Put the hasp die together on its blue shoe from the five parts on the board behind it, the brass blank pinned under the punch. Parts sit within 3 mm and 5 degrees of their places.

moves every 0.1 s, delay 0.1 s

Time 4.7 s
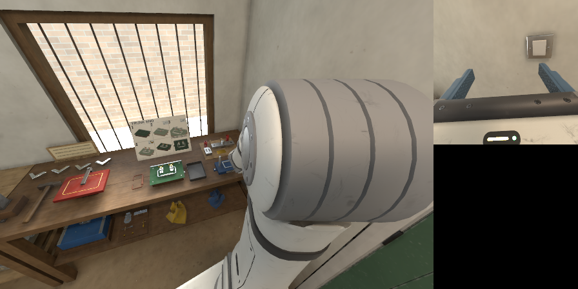C536 R566582376579507561560507420110e518514272

hold
R499508506502503504500
R496520516504509511500
R495529523507514515500
R494531523509517516500
R494528519511519516500
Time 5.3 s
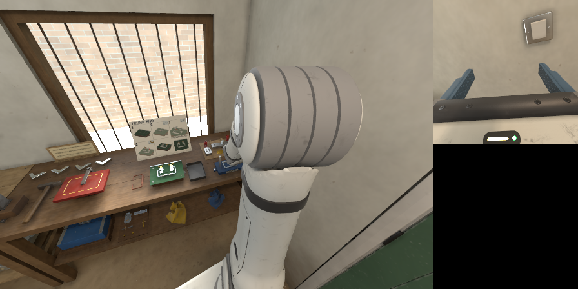C536 R565592383586516549545522414110e518515285

R495525516512520515500
R495523515512520514500
R495522514512520514500
R495520513512521513500
R495519512512521512500
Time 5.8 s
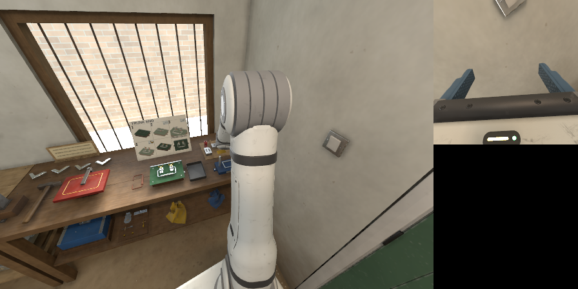C536 R562605391592533520501549413110e515521309

R495519511512522511500
R495518510512522511500
R495517510512522511500
R495517510512522511500
R495517510512522511500
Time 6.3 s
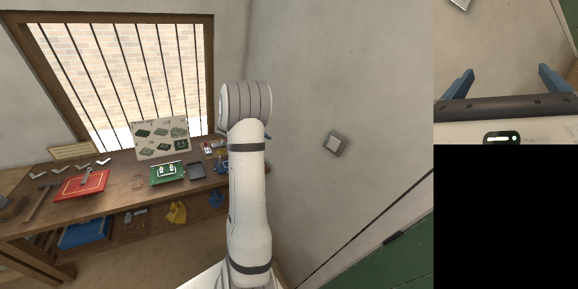C536 R559615397586551492456562435110e515528325

R494517510511522510500
R493517510510523510500
R493517511510523511500
R493517511510523511500
R493517511509524511500
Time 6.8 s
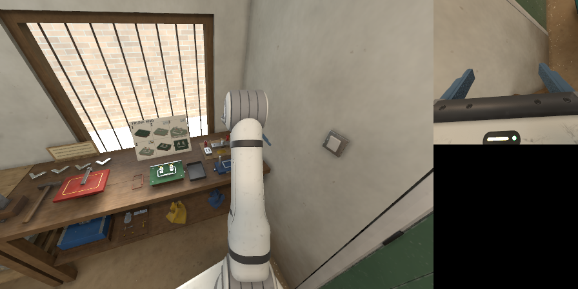C536 R555624403565570471424560474110e518537337

R492517512508524511500
R492517512507524511500
R492516512506524512500
R491516513505524512500
R491517514505524512500
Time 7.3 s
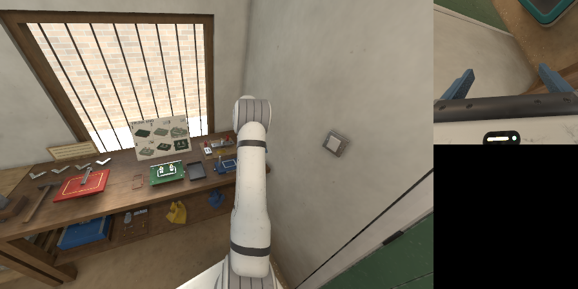C536 R551634409532585459412543520110e524546347

R490518514504524513500
R490517515502524514500
R490517516501523514500
R490518517500523514500
R490518517499523515500
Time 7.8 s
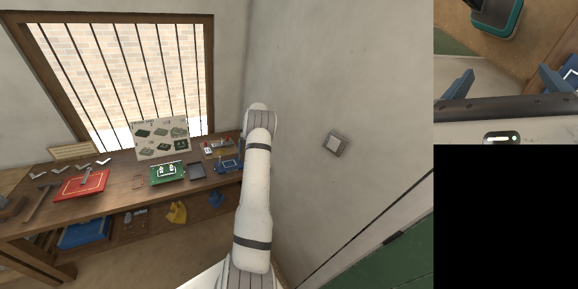C536 R545643418491590457422520560110e533557355

R490519518499523516500
R489519520498523516500
R488520522497522517500
R488522524496521518500
R489523524496518517500
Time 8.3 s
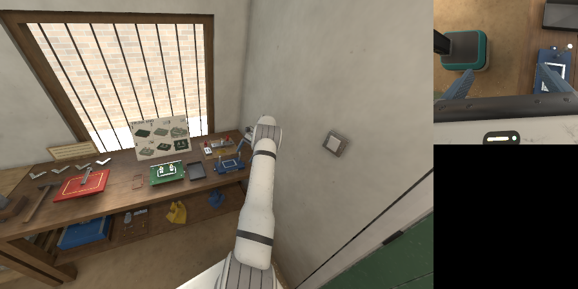C536 R539654429448579467451505587110e544575363

R490523524497515516500
R493517517499511511500
R497508508500505505500
hold
hold
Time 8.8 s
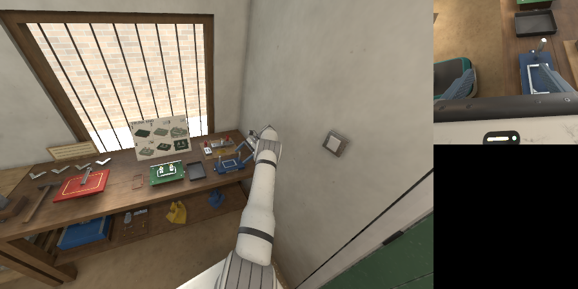C536 R535662437429566476468500595110e550594367

hold
B502500500
B507500500
R499500500 B514500500
B520500500
B526500500
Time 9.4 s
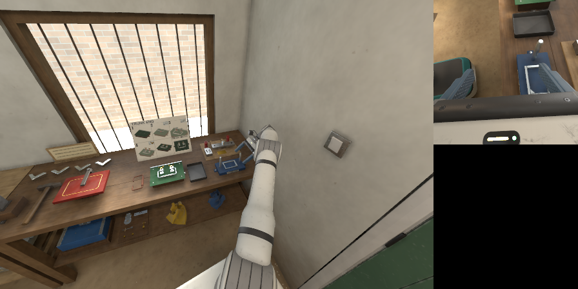C536 R535662437428566476468500595110e550593367

B533500500
B538500500
B541500500
B544500500
B546500500
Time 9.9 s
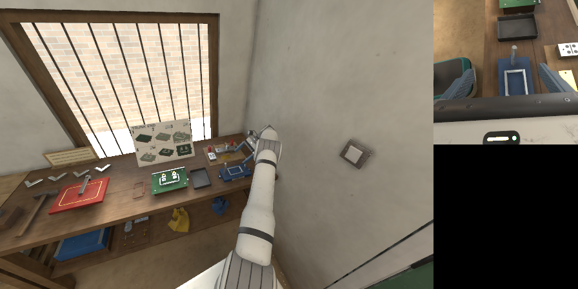C536 R535662437429566476468500595110e550593367

B547500500
B547500500
B545500500
B542500500
B538500500
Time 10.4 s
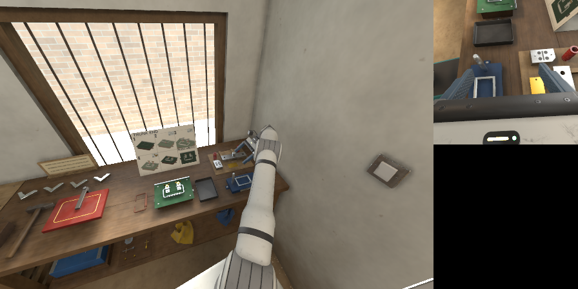C536 R535662437429566476468500595110e550593367

B533500500
B528500500
B522500500
B515500500
B507500500
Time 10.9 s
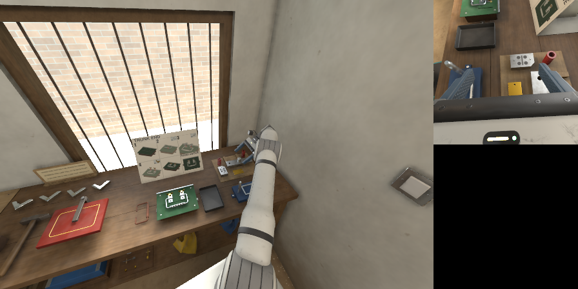C537 R535662437429566476468500595110e550593367

hold
hold
hold
R498502501500500500485
R491511502
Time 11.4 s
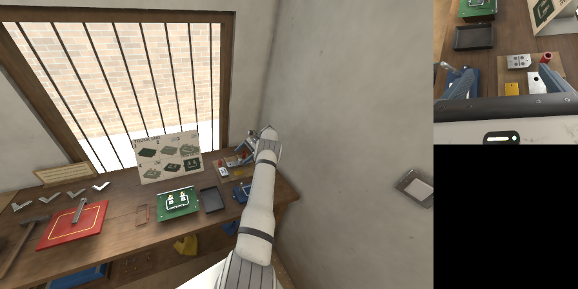C536 R535662437429566476468500595110e550593367

R482522503
R474531505
R471535506
R472534506
R475531506500501500500
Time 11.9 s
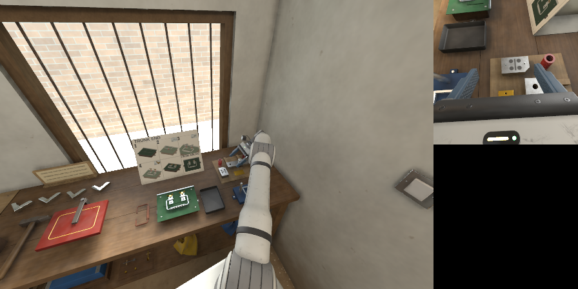C536 R525674439429566476468500595095e545600370

R479526505
R485520503
R492510502
R497502501
hold
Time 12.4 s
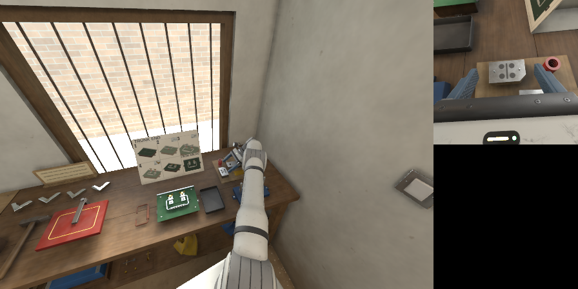C536 R515686441428566476469500595095e540609372

hold
R495507498
R489514496
R487518495
R489520496
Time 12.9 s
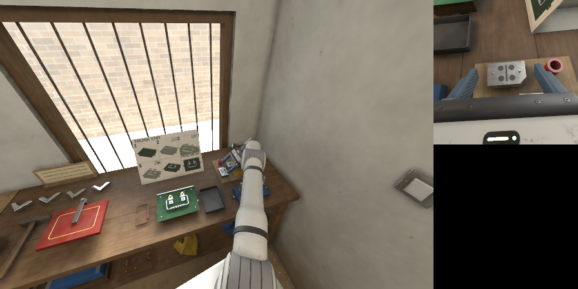C536 R513689440428566476469500595095e539609372

R494519498
R497515499
R499507500
hold
R500500500
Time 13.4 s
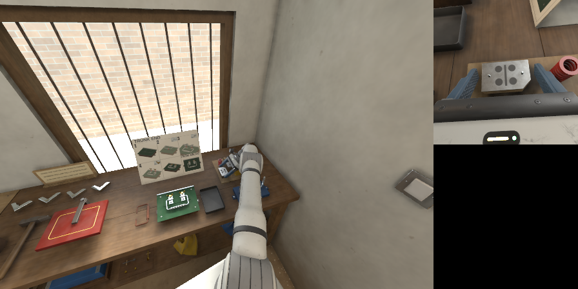C536 R509698439428566476469500595095e537614373

hold
R500500500500500500460
R500499499500500500460
R500500499500500500460
hold
R501500500500500500460
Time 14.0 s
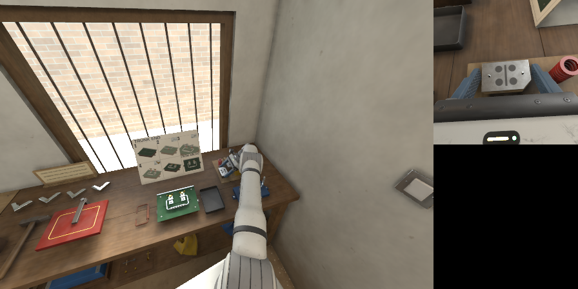C536 R509698439428566476469500595082e537614373

R500499500500500500490
R500497500500500500490
R500487500500502500490
R501474501500505500500
R502459500500512500500
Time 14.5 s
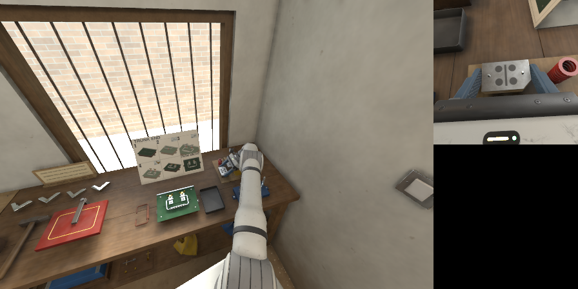C537 R509695439428566478471500596080e537612372

R504450499500519500500
R508448496500523500500
R511452492500525500500
R515459489500526501500
R518464486500526501500
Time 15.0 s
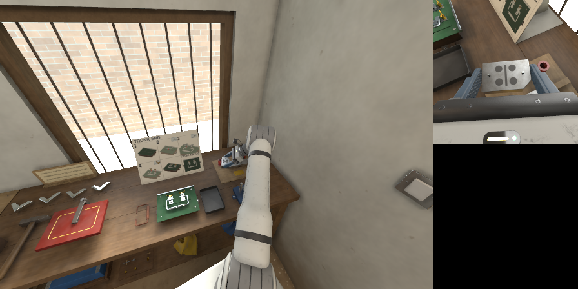C536 R513671438425566508510500599080e540576364

R521471482500525500500
R523476479500525500500
R526482477499525501500
R528486476499526501500
R529489474500526500500
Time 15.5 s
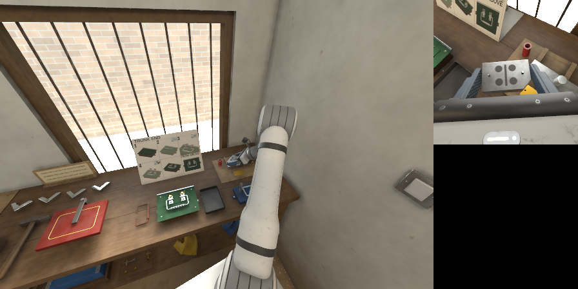C536 R525659428437566542556500583080e543550347

R530489472500526500500
R532491470500525500500
R534496469500525500500
R533510469500525500500
R530525471500522501500
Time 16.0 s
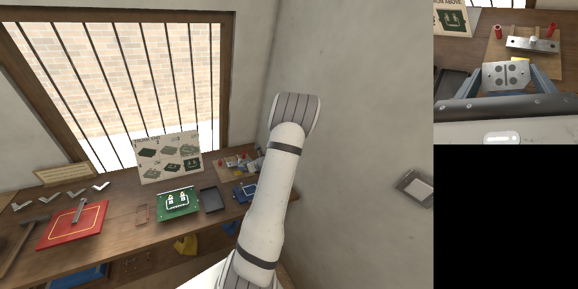C536 R543656412465566567589500546080e544537332

R523539478500513501500
R515546486
R508546492
R504541495
R502533497
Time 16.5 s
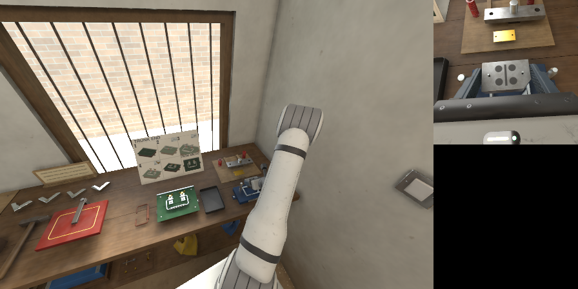C536 R552679403476566571595501531080e554547339

R501525498
R500512499
hold
hold
hold
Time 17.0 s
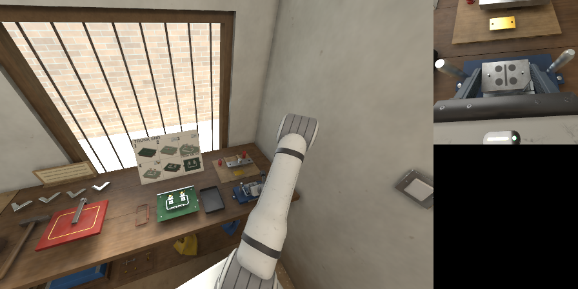C536 R552688403476566571595500532080e559557346

R500498499501501500500
hold
R500500500
R500504502500499500500
R500506502
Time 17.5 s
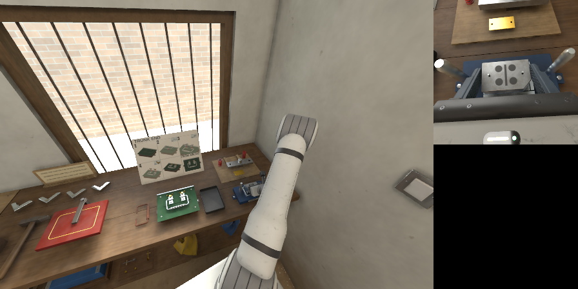C536 R552689403477566572595500531080e559558346

R500506501
R500506500
R500507499
R501505499
hold
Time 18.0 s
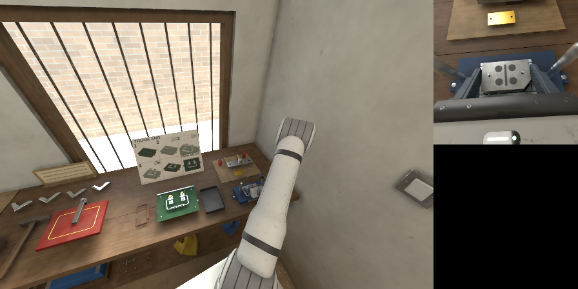C536 R552694404476566572595500532080e560562349

hold
hold
R500498499
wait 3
R500500500500500500512
hold
hold
R500500500
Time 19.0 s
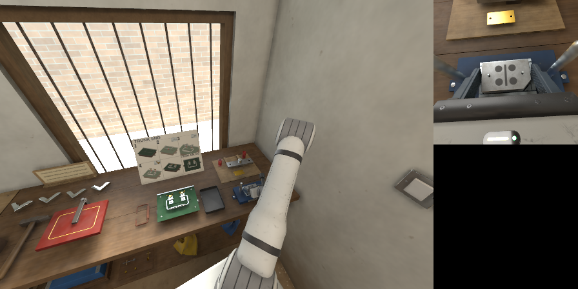C536 R552694404476566572595500531088e560562349

R500495500
R499482500
R499469501501500500500
R498459503
R496457510501500501500
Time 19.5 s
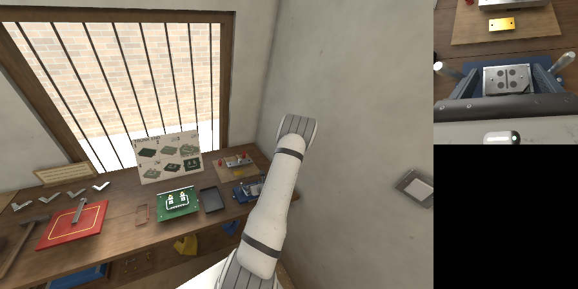C536 R552686404476565572595500531092e558556346

R492462521502500501500
R490477530
R487500536502500501500
R487518539
R487528538502500501500
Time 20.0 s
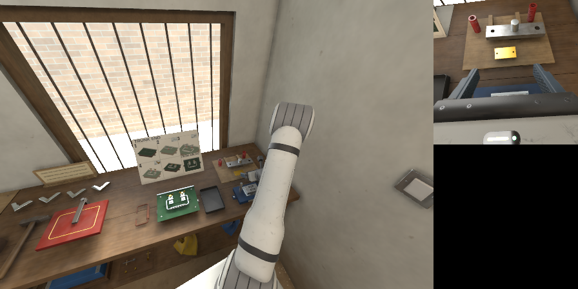C536 R548672416476563574595500531092e549548343

R487529535
R489527531502500500500
R491524527
R493520521501500500500
R494514515
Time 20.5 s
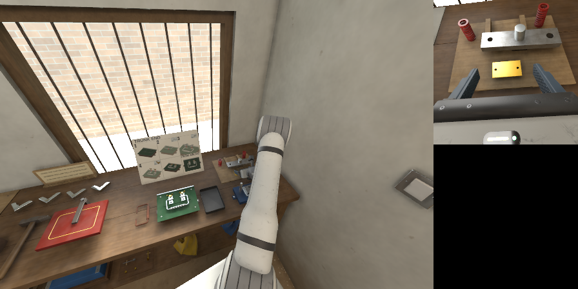C536 R541687434475561575595500532092e545564356

hold
R500501501
hold
hold
R498508507500500500493
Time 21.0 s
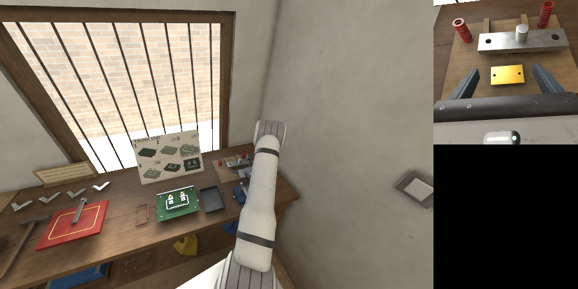C536 R540690438475560576595500532092e544568359

R496516512
R496520511
R498519506
R500511501
R500503500
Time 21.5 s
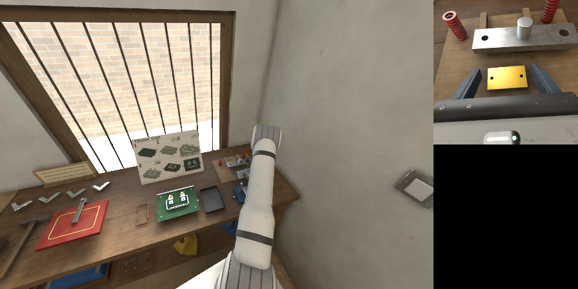C536 R538698442475561575595500532085e544576363

hold
hold
R500500500500500500460
R500500500500500500460
R500500500500500500460
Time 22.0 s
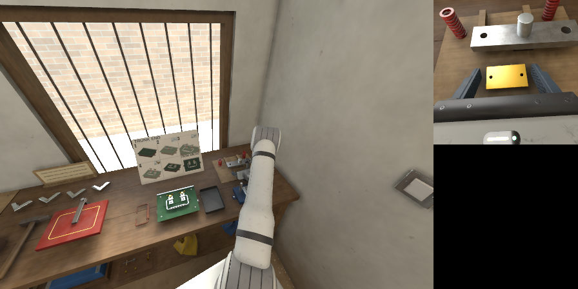C536 R538699442475560576595500532082e544577364

R500500500500500500460
R500500500500500500490
R500500500500500500490
R500498500500500500490
R501489499
R501479497
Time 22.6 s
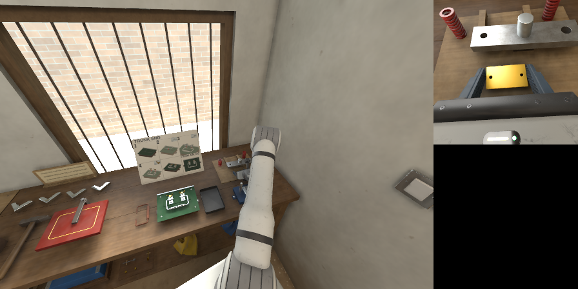C536 R538699442475560576595500531069e544577363

R504470490
R507466481
R510468470
R513474463
R515479459
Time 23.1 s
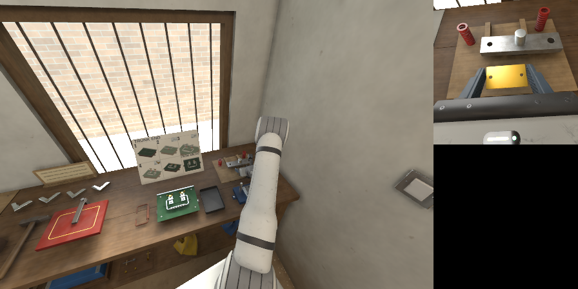C536 R541684434475560576595500531069e545562355

R515483458
R515488456
R515495457
R513507464
R510518473
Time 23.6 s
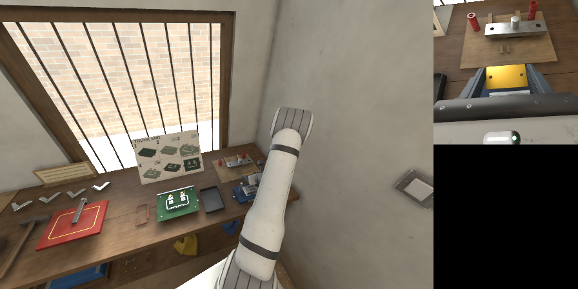C536 R549676412475560576595500531069e553551343

R506523484500500500500
R503521493
R501513498
hold
hold
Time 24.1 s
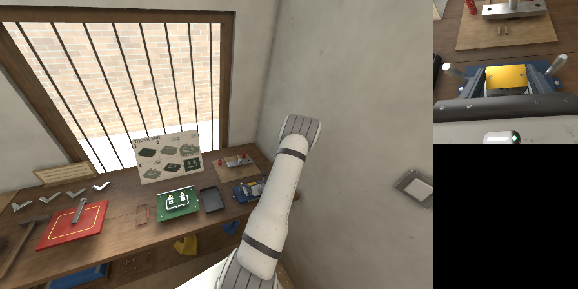C536 R552685403475560576595500531069e560558345

hold
R500504500
R500509499
R500511500
R500510500
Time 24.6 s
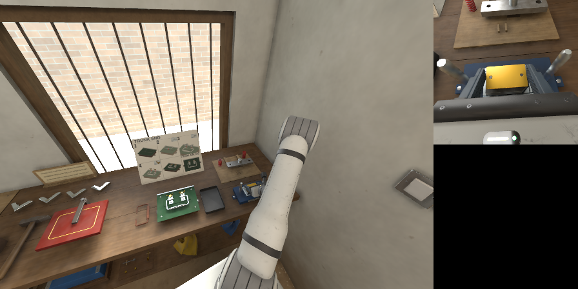C536 R552688403475560576595500531069e561559346

R499506500
hold
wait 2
R500501500500500500513
hold
hold
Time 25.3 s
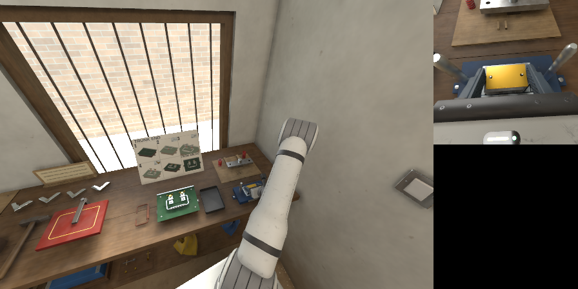C536 R552690403475560576595500531069e561562348

hold
hold
hold
R500491500
R500476500
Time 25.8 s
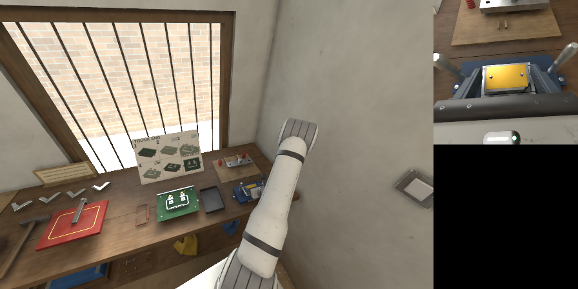C536 R552690403475560576595500531082e561562348

R500463502500501500500
R500455506500502500500
R500454515499503500500
R500458525499504500500
R500470536500504500500
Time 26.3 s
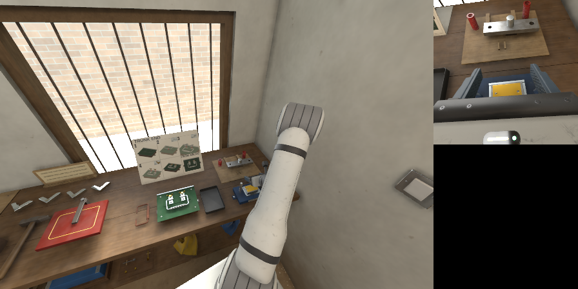C536 R552669408478561576596500528082e553546338

R500486545500504500500
R500501550500505500500
R500509550500505500500
R500513549500505500500
R500514549500505500500
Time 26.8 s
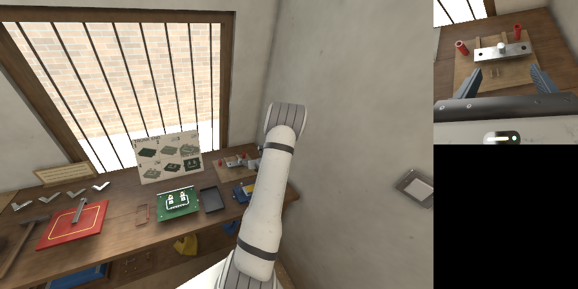C536 R552666433484561578598500520082e546547343

R500515550500505500500
R500515550500505500500
R501515549500505500500
R501515549500504499500
R500514547500503499500
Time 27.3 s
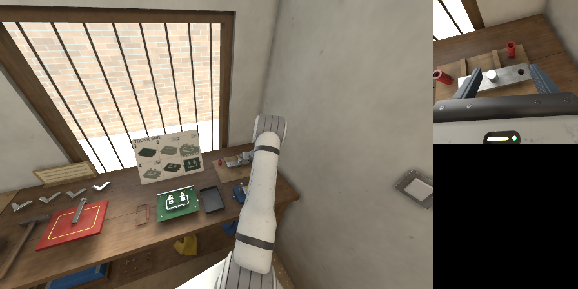C536 R552674460491562578599501511082e542562356

R500513544500503500500
R500511538500503500500
R500509530
R501506520501501500500
R501503509501501500500
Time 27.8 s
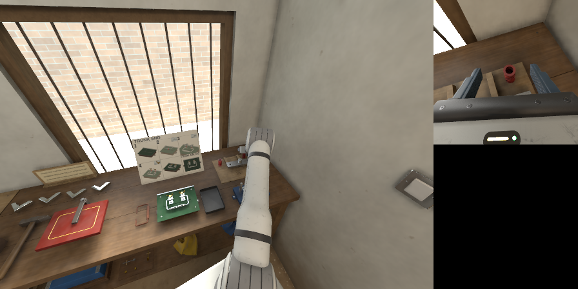C536 R552680480495562578600500507082e540579366

hold
hold
hold
R502502501501493500460
R503504502503485500500
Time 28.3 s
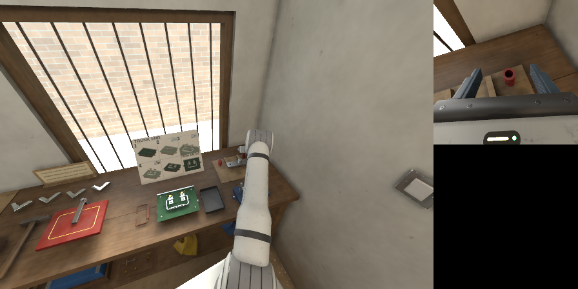C536 R552680482494561579600500507082e540582367

R503506501503483501500
R502505501503483501500
R501504500503482501500
R501504500503482501500
R503504501503483501500
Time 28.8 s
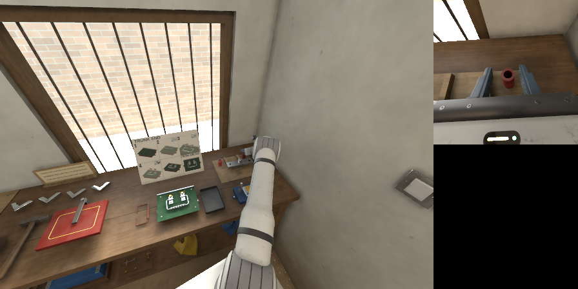C536 R553683482469557576592500538042e548591367

R503505500502484502500
R502504499501490501500
hold
hold
hold
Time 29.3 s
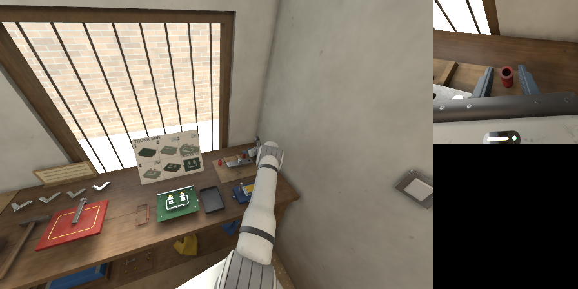C536 R554685482454555570584500555042e554601367

R498506505
R494513510
R492519511
R494520509
R496518505
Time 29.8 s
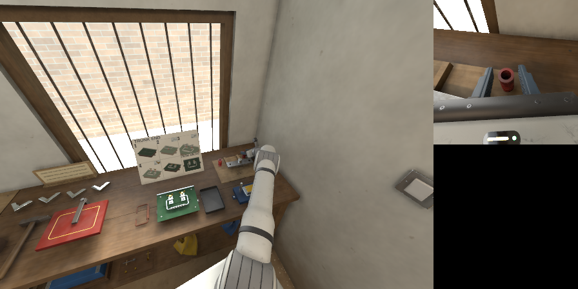C536 R551691486454555570584500555042e552609368

R499514502
R500508501
hold
hold
hold
R500500499500500500460
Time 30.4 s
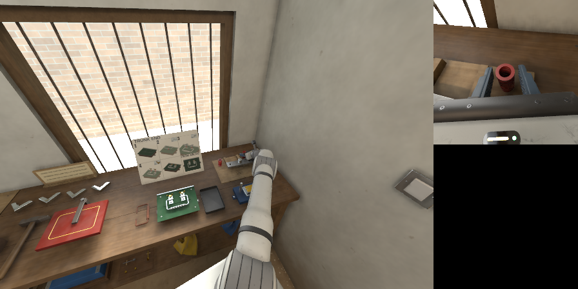C536 R551696487454555570584500555042e552617369

R500500499500500500460
R500500500500500500461
hold
R500500500
hold
R500493499
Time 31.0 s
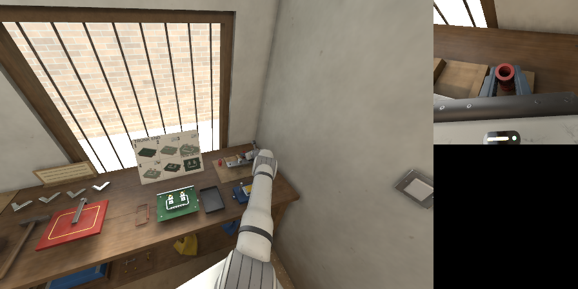C536 R551696487454555570584500555025e552617369

R500481499
R502468493500501500500
R505460481500502500500
R508460468500504500500
R510467458500504500500
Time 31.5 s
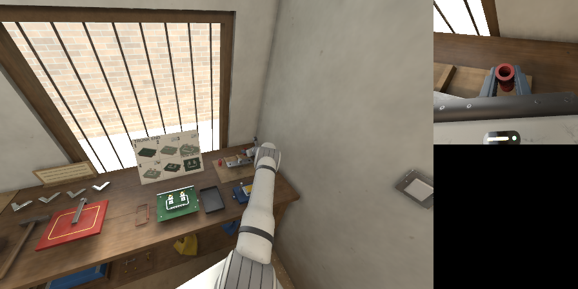C536 R552684483456554571585500553025e552600367

R511475452499504500500
R513481449499504500500
R512483447500505500500
R512484447500505501500
R512484448500505501500
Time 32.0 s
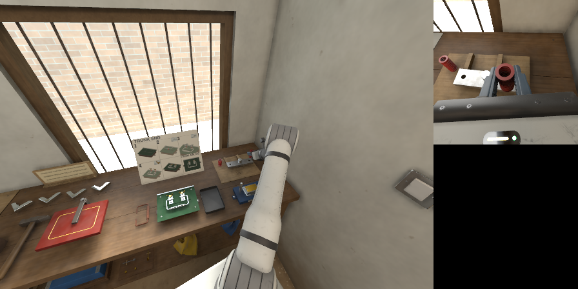C536 R558671458463554575589499545025e555569356

R513485448499505500500
R513485447499505500500
R512485447500504500500
R512488449500504500500
R512493453500504500500
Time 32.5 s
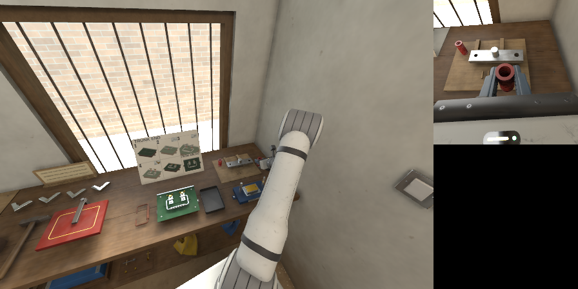C536 R565662429470554578593500536025e558551340

R510501461500503500500
R507511473
R504513486500501500500
hold
hold
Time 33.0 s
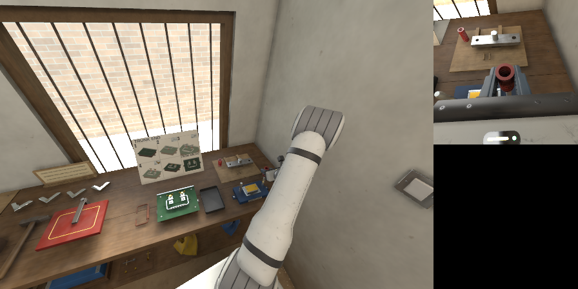C536 R569664411474554580595500531025e562546333

hold
hold
R500505500
R500510499
R501512500
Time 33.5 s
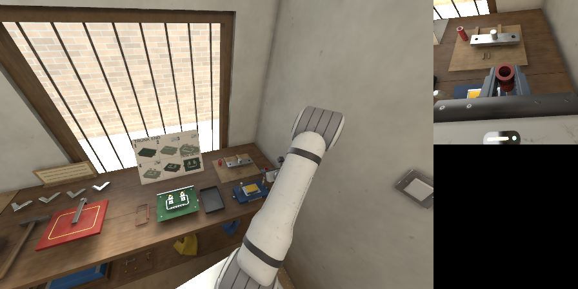C536 R570665411474554580595500531025e563547334

R501512500
R500515500
R500521500
R500527500
R500530500
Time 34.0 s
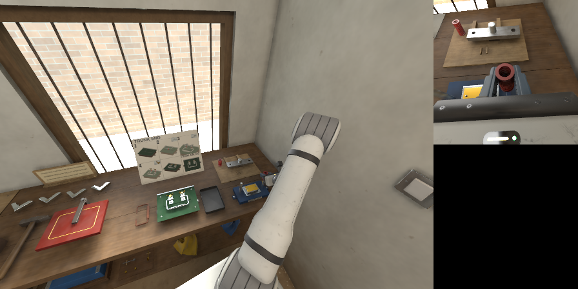C536 R570673411474554580595500531025e566553338

R500531500
R500530499
R500525500
R500518500
R500509499
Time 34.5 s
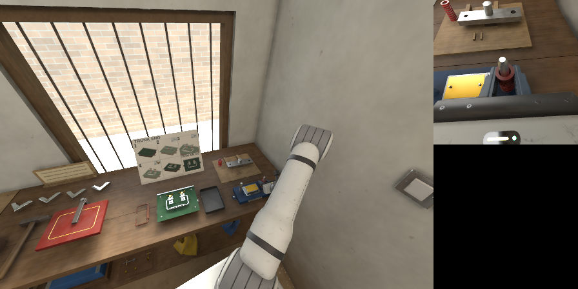C536 R570689411474554580595500531025e571567345

hold
R500501500
hold
R500500500
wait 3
R500500500500500500514
hold
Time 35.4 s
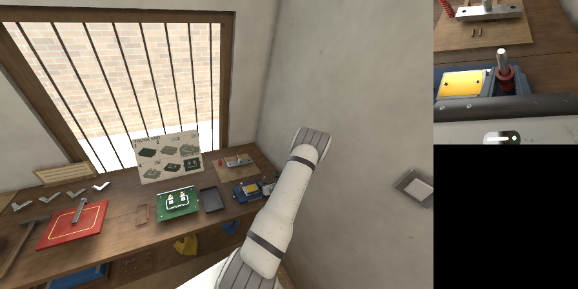C536 R570691411474554580595500531025e572569346

hold
hold
R500498500
R500487500
R498471501499499500500
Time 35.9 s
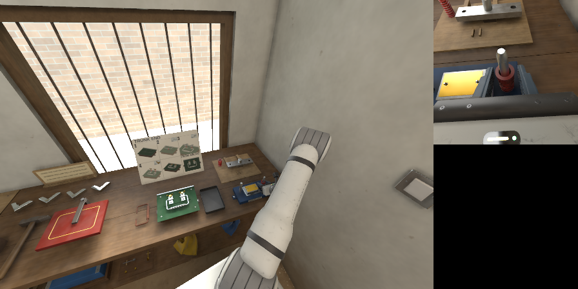C536 R570691411474554580595500531039e572568346

R492460505499498500500
R484456511500497500500
R473466521500496500500
R464481528500495500500
R459496532500495500500
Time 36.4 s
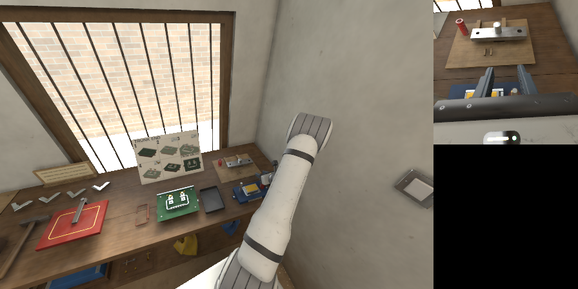C536 R563673416471555578594500535039e562553341

R458506533500495500500
R457511533500495500500
R458512533500495500500
R458511532500494500500
R458511532500494500500
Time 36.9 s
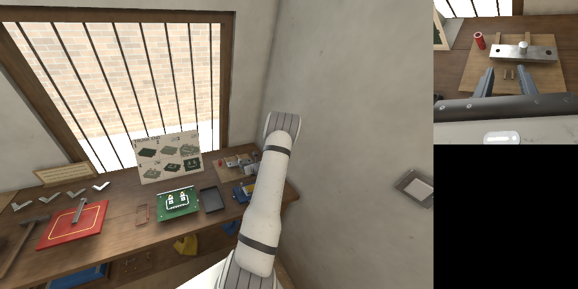C536 R540675434464555575590500544039e548558352

R458512532500495500500
R458511532500496500500
R461511530500496500500
R463510528500496500500
R469508524
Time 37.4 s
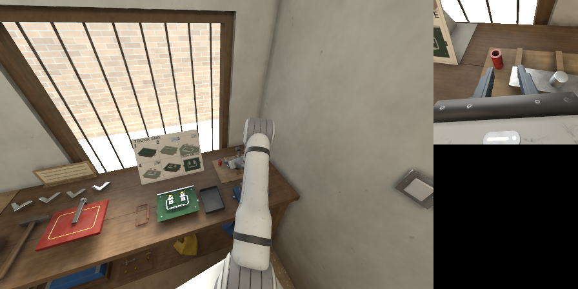C536 R517681451457556571585500552039e535569362

R476506519500498500500
R487503510
R496501503
hold
hold
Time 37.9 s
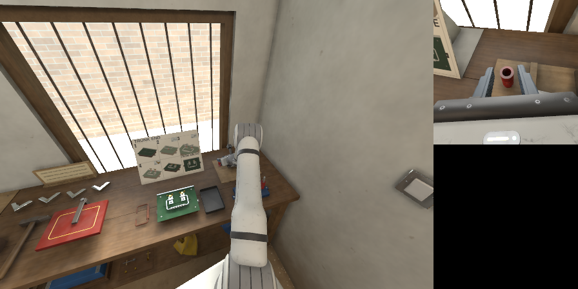C536 R506685459454556569584500555039e528575366

R497507505500500500503
R494514510
R493519511
R494519508
R497518504
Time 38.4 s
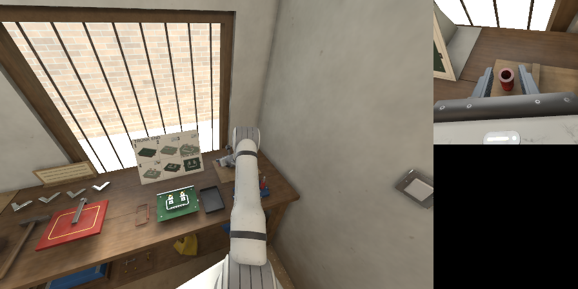C536 R504690463454556569584500555042e527580368

R499514502
R500508501
hold
hold
hold
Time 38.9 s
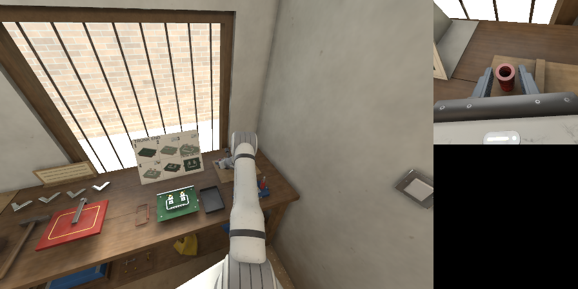C536 R503696464454556569584500555042e527586370

hold
R501499500500500500460
R500499500500500500460
R500500500500500500460
R500500500500500500468
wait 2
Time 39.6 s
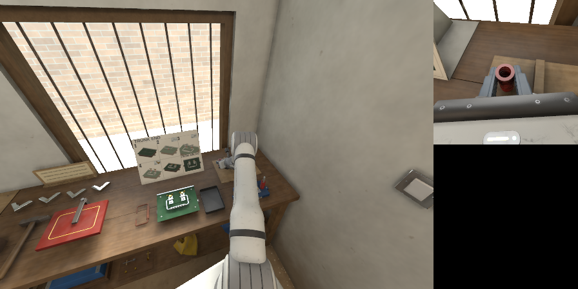C536 R503696464454556569584500555026e527586370

R500498499
R501489498
R502478496
R507471486
R512470473
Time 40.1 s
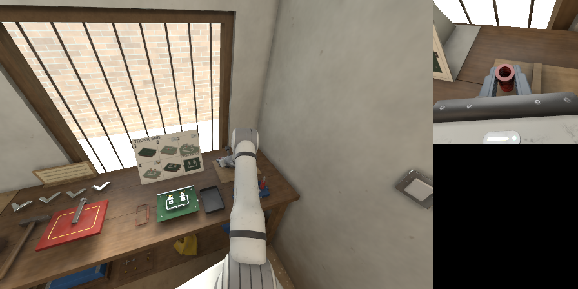C536 R504690462455556569584500555026e527582369

R515472464
R517475459
R519479457
R519480456
R519480456
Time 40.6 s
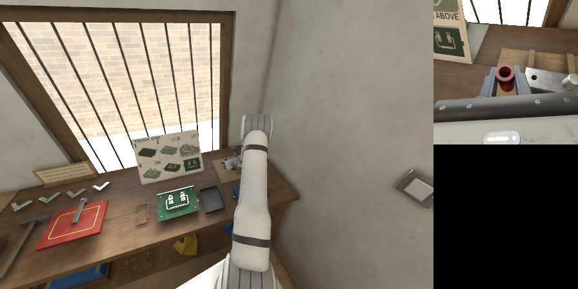C536 R514676442455556570584500555026e532562359

R519480456
R519481456
R519481456
R519482456
R519483457
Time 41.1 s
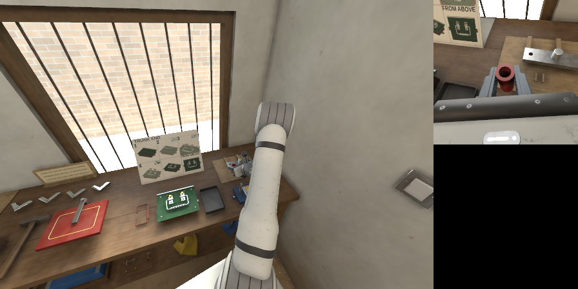C536 R524665419455556570584500555026e540547345

R518488459
R516494464
R512503474
R507510484
R503509492
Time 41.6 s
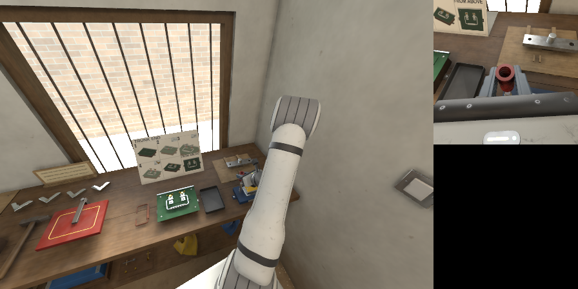C536 R532662400454556569584500555026e547540335

R501504497
hold
hold
R500505501
R500511501
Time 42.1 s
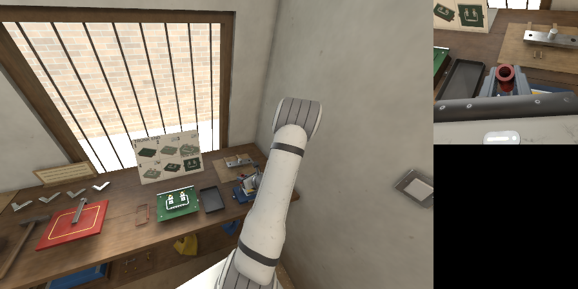C536 R533665399454556569584500555026e549541336

R500514501
R501516501
R500524500
R500533500
R500537500
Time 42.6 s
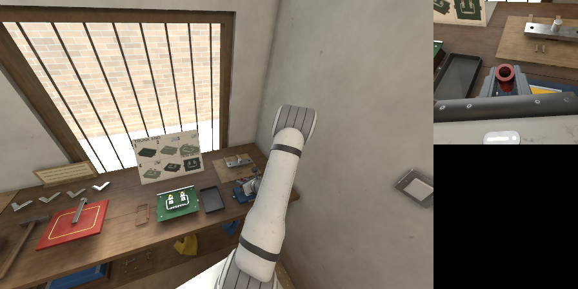C536 R533675399454556569584500555026e552549342

R500536500
R500531500
R501523500
R500513500
hold
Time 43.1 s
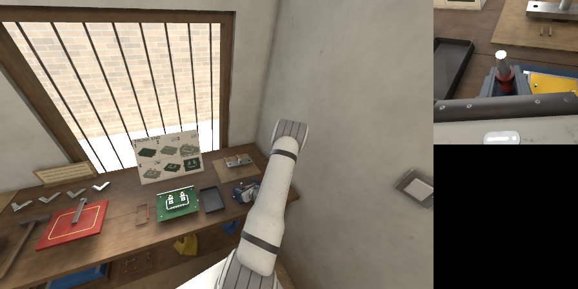C536 R533691399454556569584500555026e557565352

hold
R500500500500500500500
hold
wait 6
R500500500500500500513
hold
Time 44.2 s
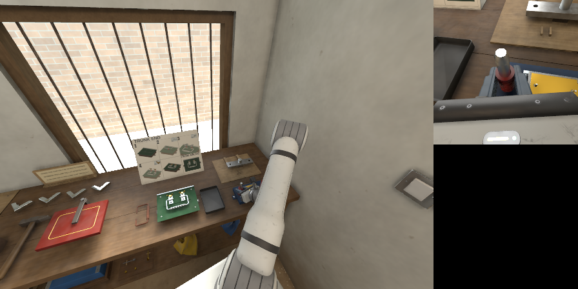C536 R533691399454555570584500555026e557565352

hold
hold
hold
R500491500499500500500
R500476500499499500500
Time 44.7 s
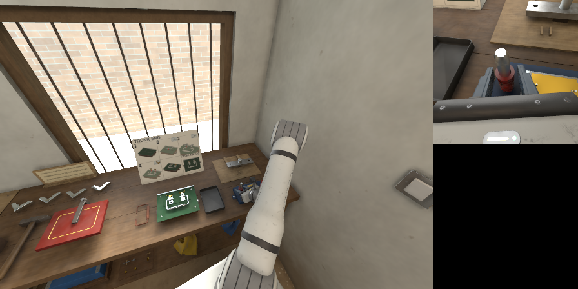C536 R533691399454555570584500555039e557565352

R499462501500497500500
R500455504500495500500
R502454512500493500500
R503456521500492500500
R505469531499491499500
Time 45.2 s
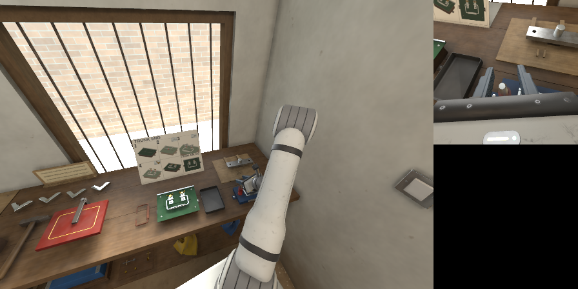C536 R533670403449556565579500562039e553549342

R508487541499491499500
R509503547500490500500
R509512548500490501500
R509516546500490500500
R509517545500491500500
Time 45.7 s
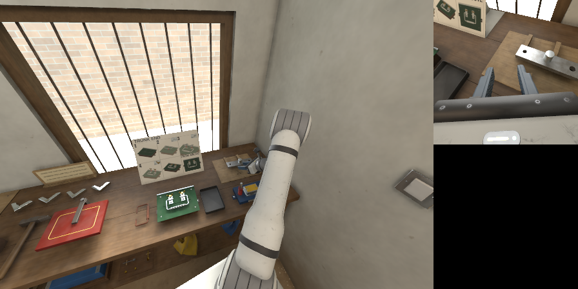C536 R538667426438557554566501575039e552553346

R509518545500491500500
R509518545501491500500
R509517544501493500500
R508516541501494500500
R507513535501495500500
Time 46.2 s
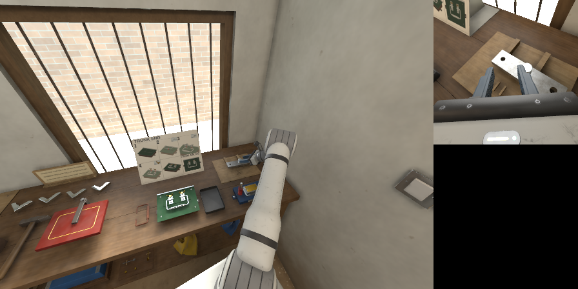C536 R542677450430557543553501585039e556578359

R505511528500497500500
R503507518500498500500
hold
hold
R501499500501501500500
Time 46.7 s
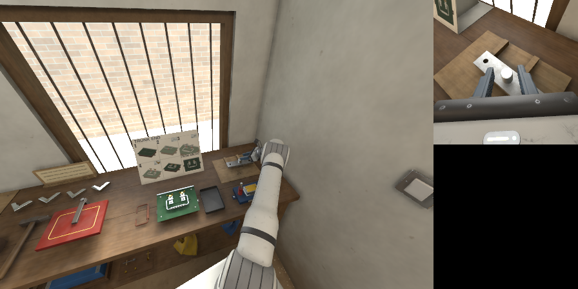C536 R544681460428558539548501588039e557596365

hold
R500500500
R496503501
R492510504
R490517506
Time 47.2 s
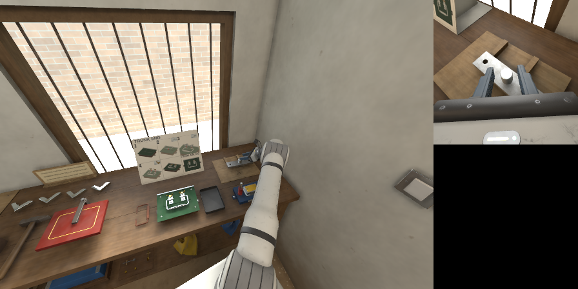C536 R543682461428557540549500587039e557596365

R490521506
R492520503
R496517501
R499510500
R500504500
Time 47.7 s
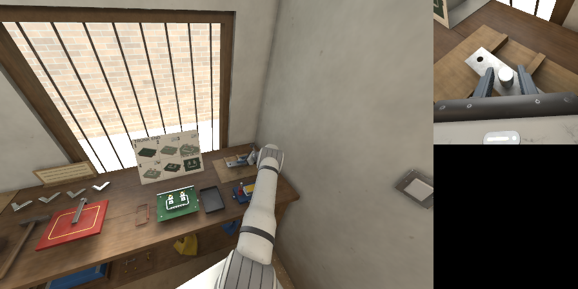C536 R539692462428557540549500587039e555604367

hold
hold
R501500500500500500461
hold
hold
hold
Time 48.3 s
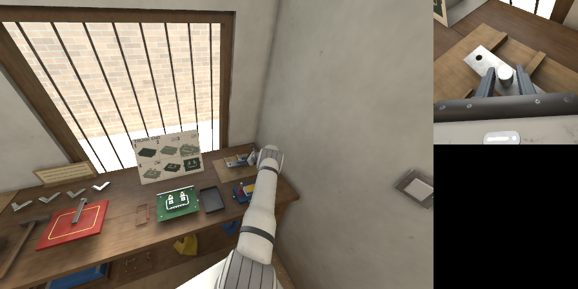C536 R540693463428557540549500587030e555605367

hold
hold
R500497500
R500487500499503500500
R501474501497507500500
R502460502496514500500
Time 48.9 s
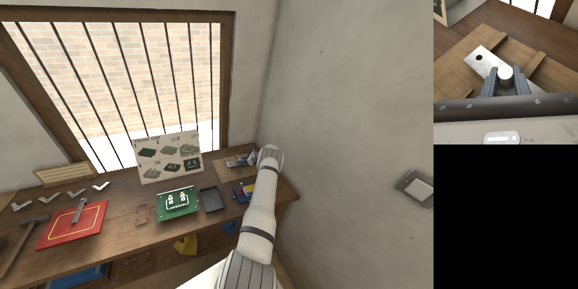C537 R539692462429558540550501586025e554603366

R503455501494522500500
R505455498493525500500
R505458497493524500500
R505462496494524500500
R504466495495525500500
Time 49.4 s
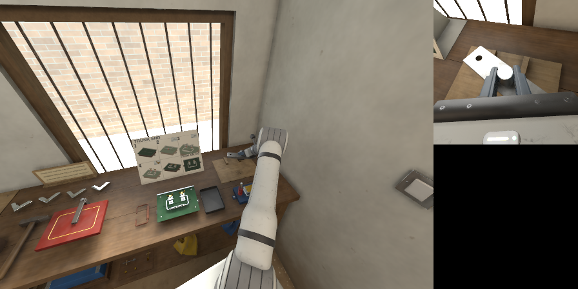C537 R541673463449565557579509560025e548575361

R504467494496525499500
R505467493497525499500
R505468492497525500500
R505469491498525500500
R505469489499525500500
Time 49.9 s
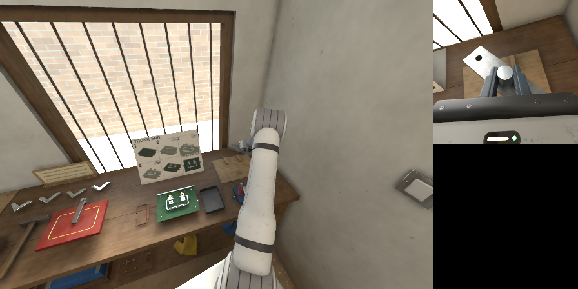C537 R544658460482571568598511515025e538554351

R505470487500526500500
R505471486500526500500
R505473484500525500500
R505475482501525501500
R505476480501526500500
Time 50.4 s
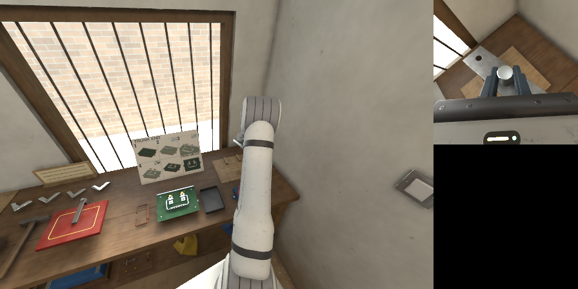C537 R547644453517572567594510466025e528542342

R505478479501526500500
R505480477502526500500
R505482475502525500500
R505483474501525499500
R505488472501526499500
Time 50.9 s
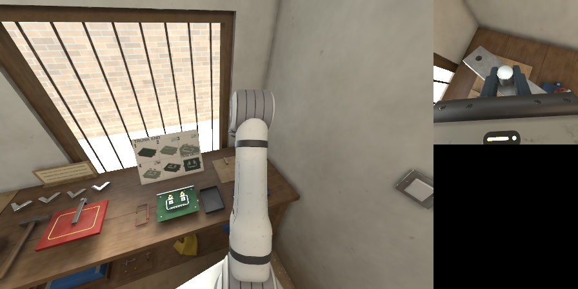C537 R550636441547572552566510426025e521536336

R504494472500526498500
R504502473499525497500
R504509476498525497500
R503516479497525496500
R502520483497525495500
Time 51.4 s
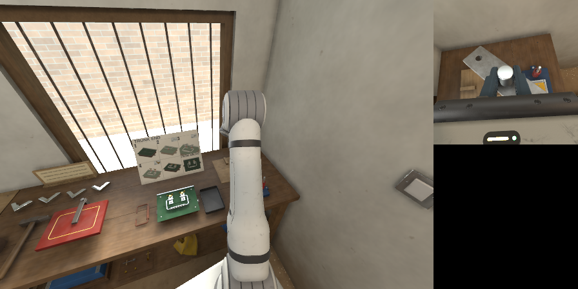C536 R553636426568570521523507403025e516538339

R501523487497525494500
R501525490497525494500
R501528492497524493500
R500529493497523493500
R499526494498519494500
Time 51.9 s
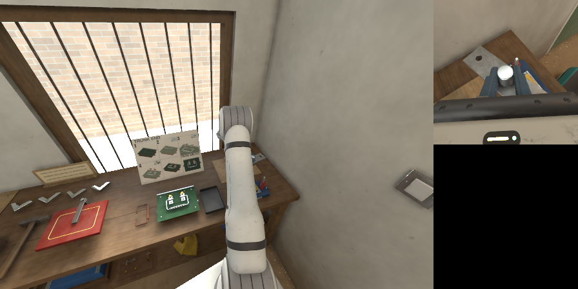C537 R554651418575563481476500403025e514556355

R499520496498514495500
R500509497499508497500
hold
hold
hold
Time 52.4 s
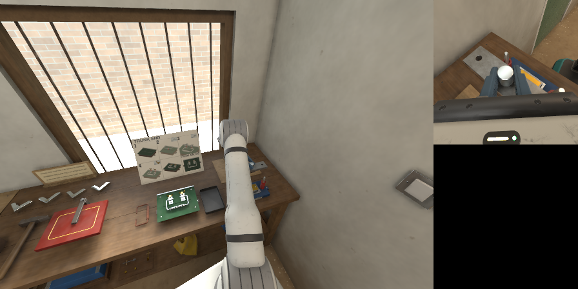C537 R554661416572558462454500411025e515570363

hold
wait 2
R499495499
hold
hold
R500496498
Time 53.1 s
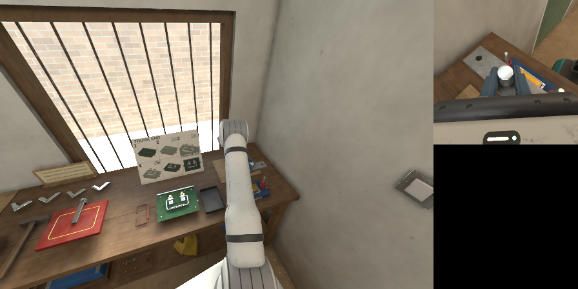C537 R554661416573558463454500411025e515570363

R500497489
R501498479
R502498470499501499500
R502500467
R501503473500501499500
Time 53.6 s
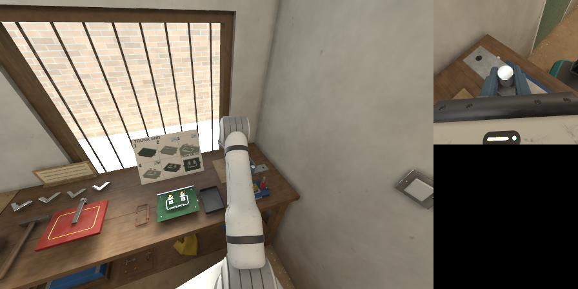C536 R555662408573557462454500411025e515565361

R500505482500501499500
R500507491
R500509497
R499509499
R498509500
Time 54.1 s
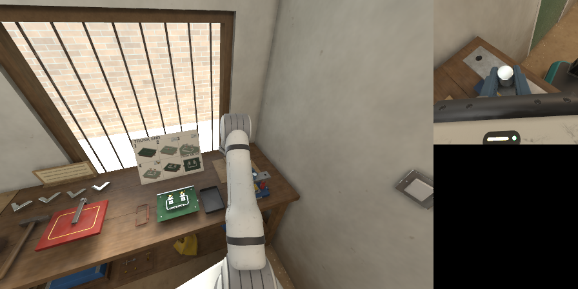C537 R556667400572557462453500412025e516563360

R499511500
R499514500
R499514500
R499513499
R499506499
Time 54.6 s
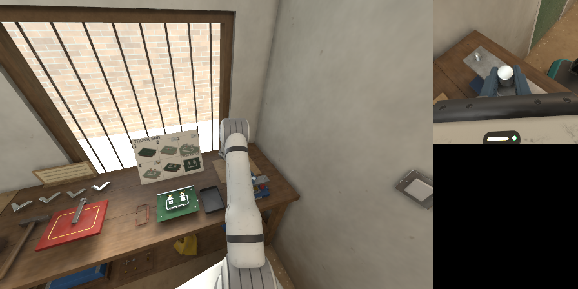C537 R556675400572557461453500412025e516569363

hold
hold
R500501499500500500532
hold
hold
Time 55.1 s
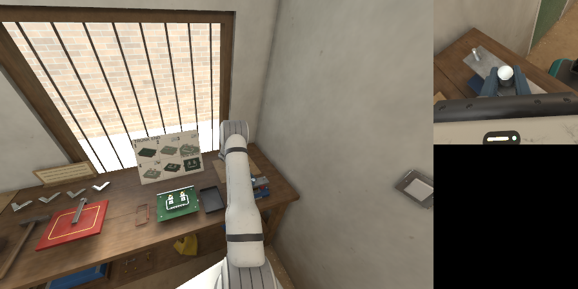C536 R556678400573557461453500412025e516571365

hold
hold
hold
R500497500
R498486501
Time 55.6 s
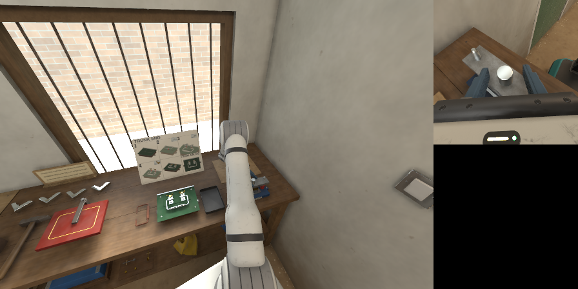C536 R556678400573557461453500412057e515571365

R495474502
R487466506
R480464511
R476467513
R476471513
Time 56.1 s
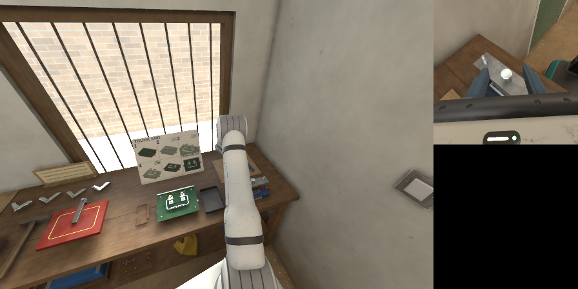C536 R549663404573557462453500412057e513564360

R479475511
R483481509
R490490506
R497496502
hold
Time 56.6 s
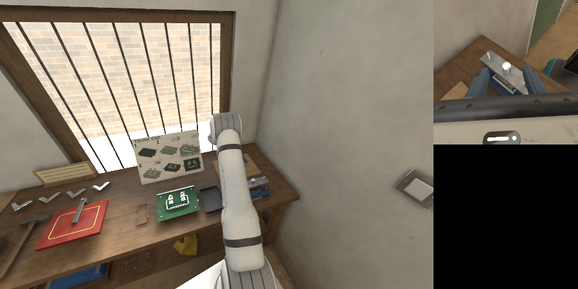C536 R540653408573557461453500412057e508561358

hold
hold
hold
R500501500
hold
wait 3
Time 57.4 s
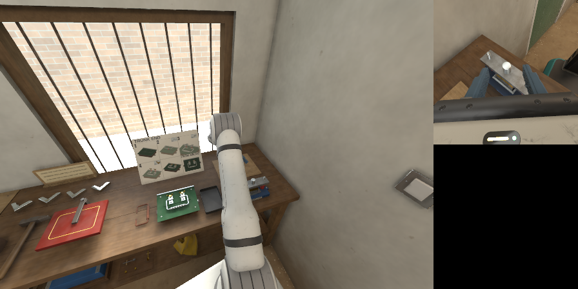C536 R540653408573557461453500412057e508561358

hold
hold
hold
hold
hold
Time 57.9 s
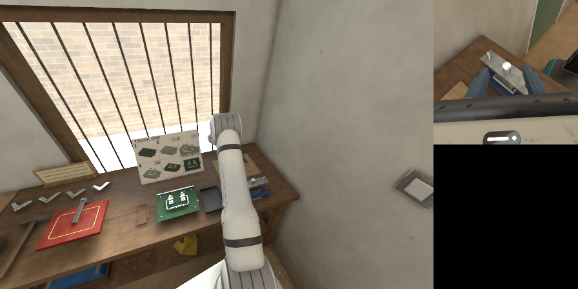C536 R540653408573557461453500412057e508561358

done
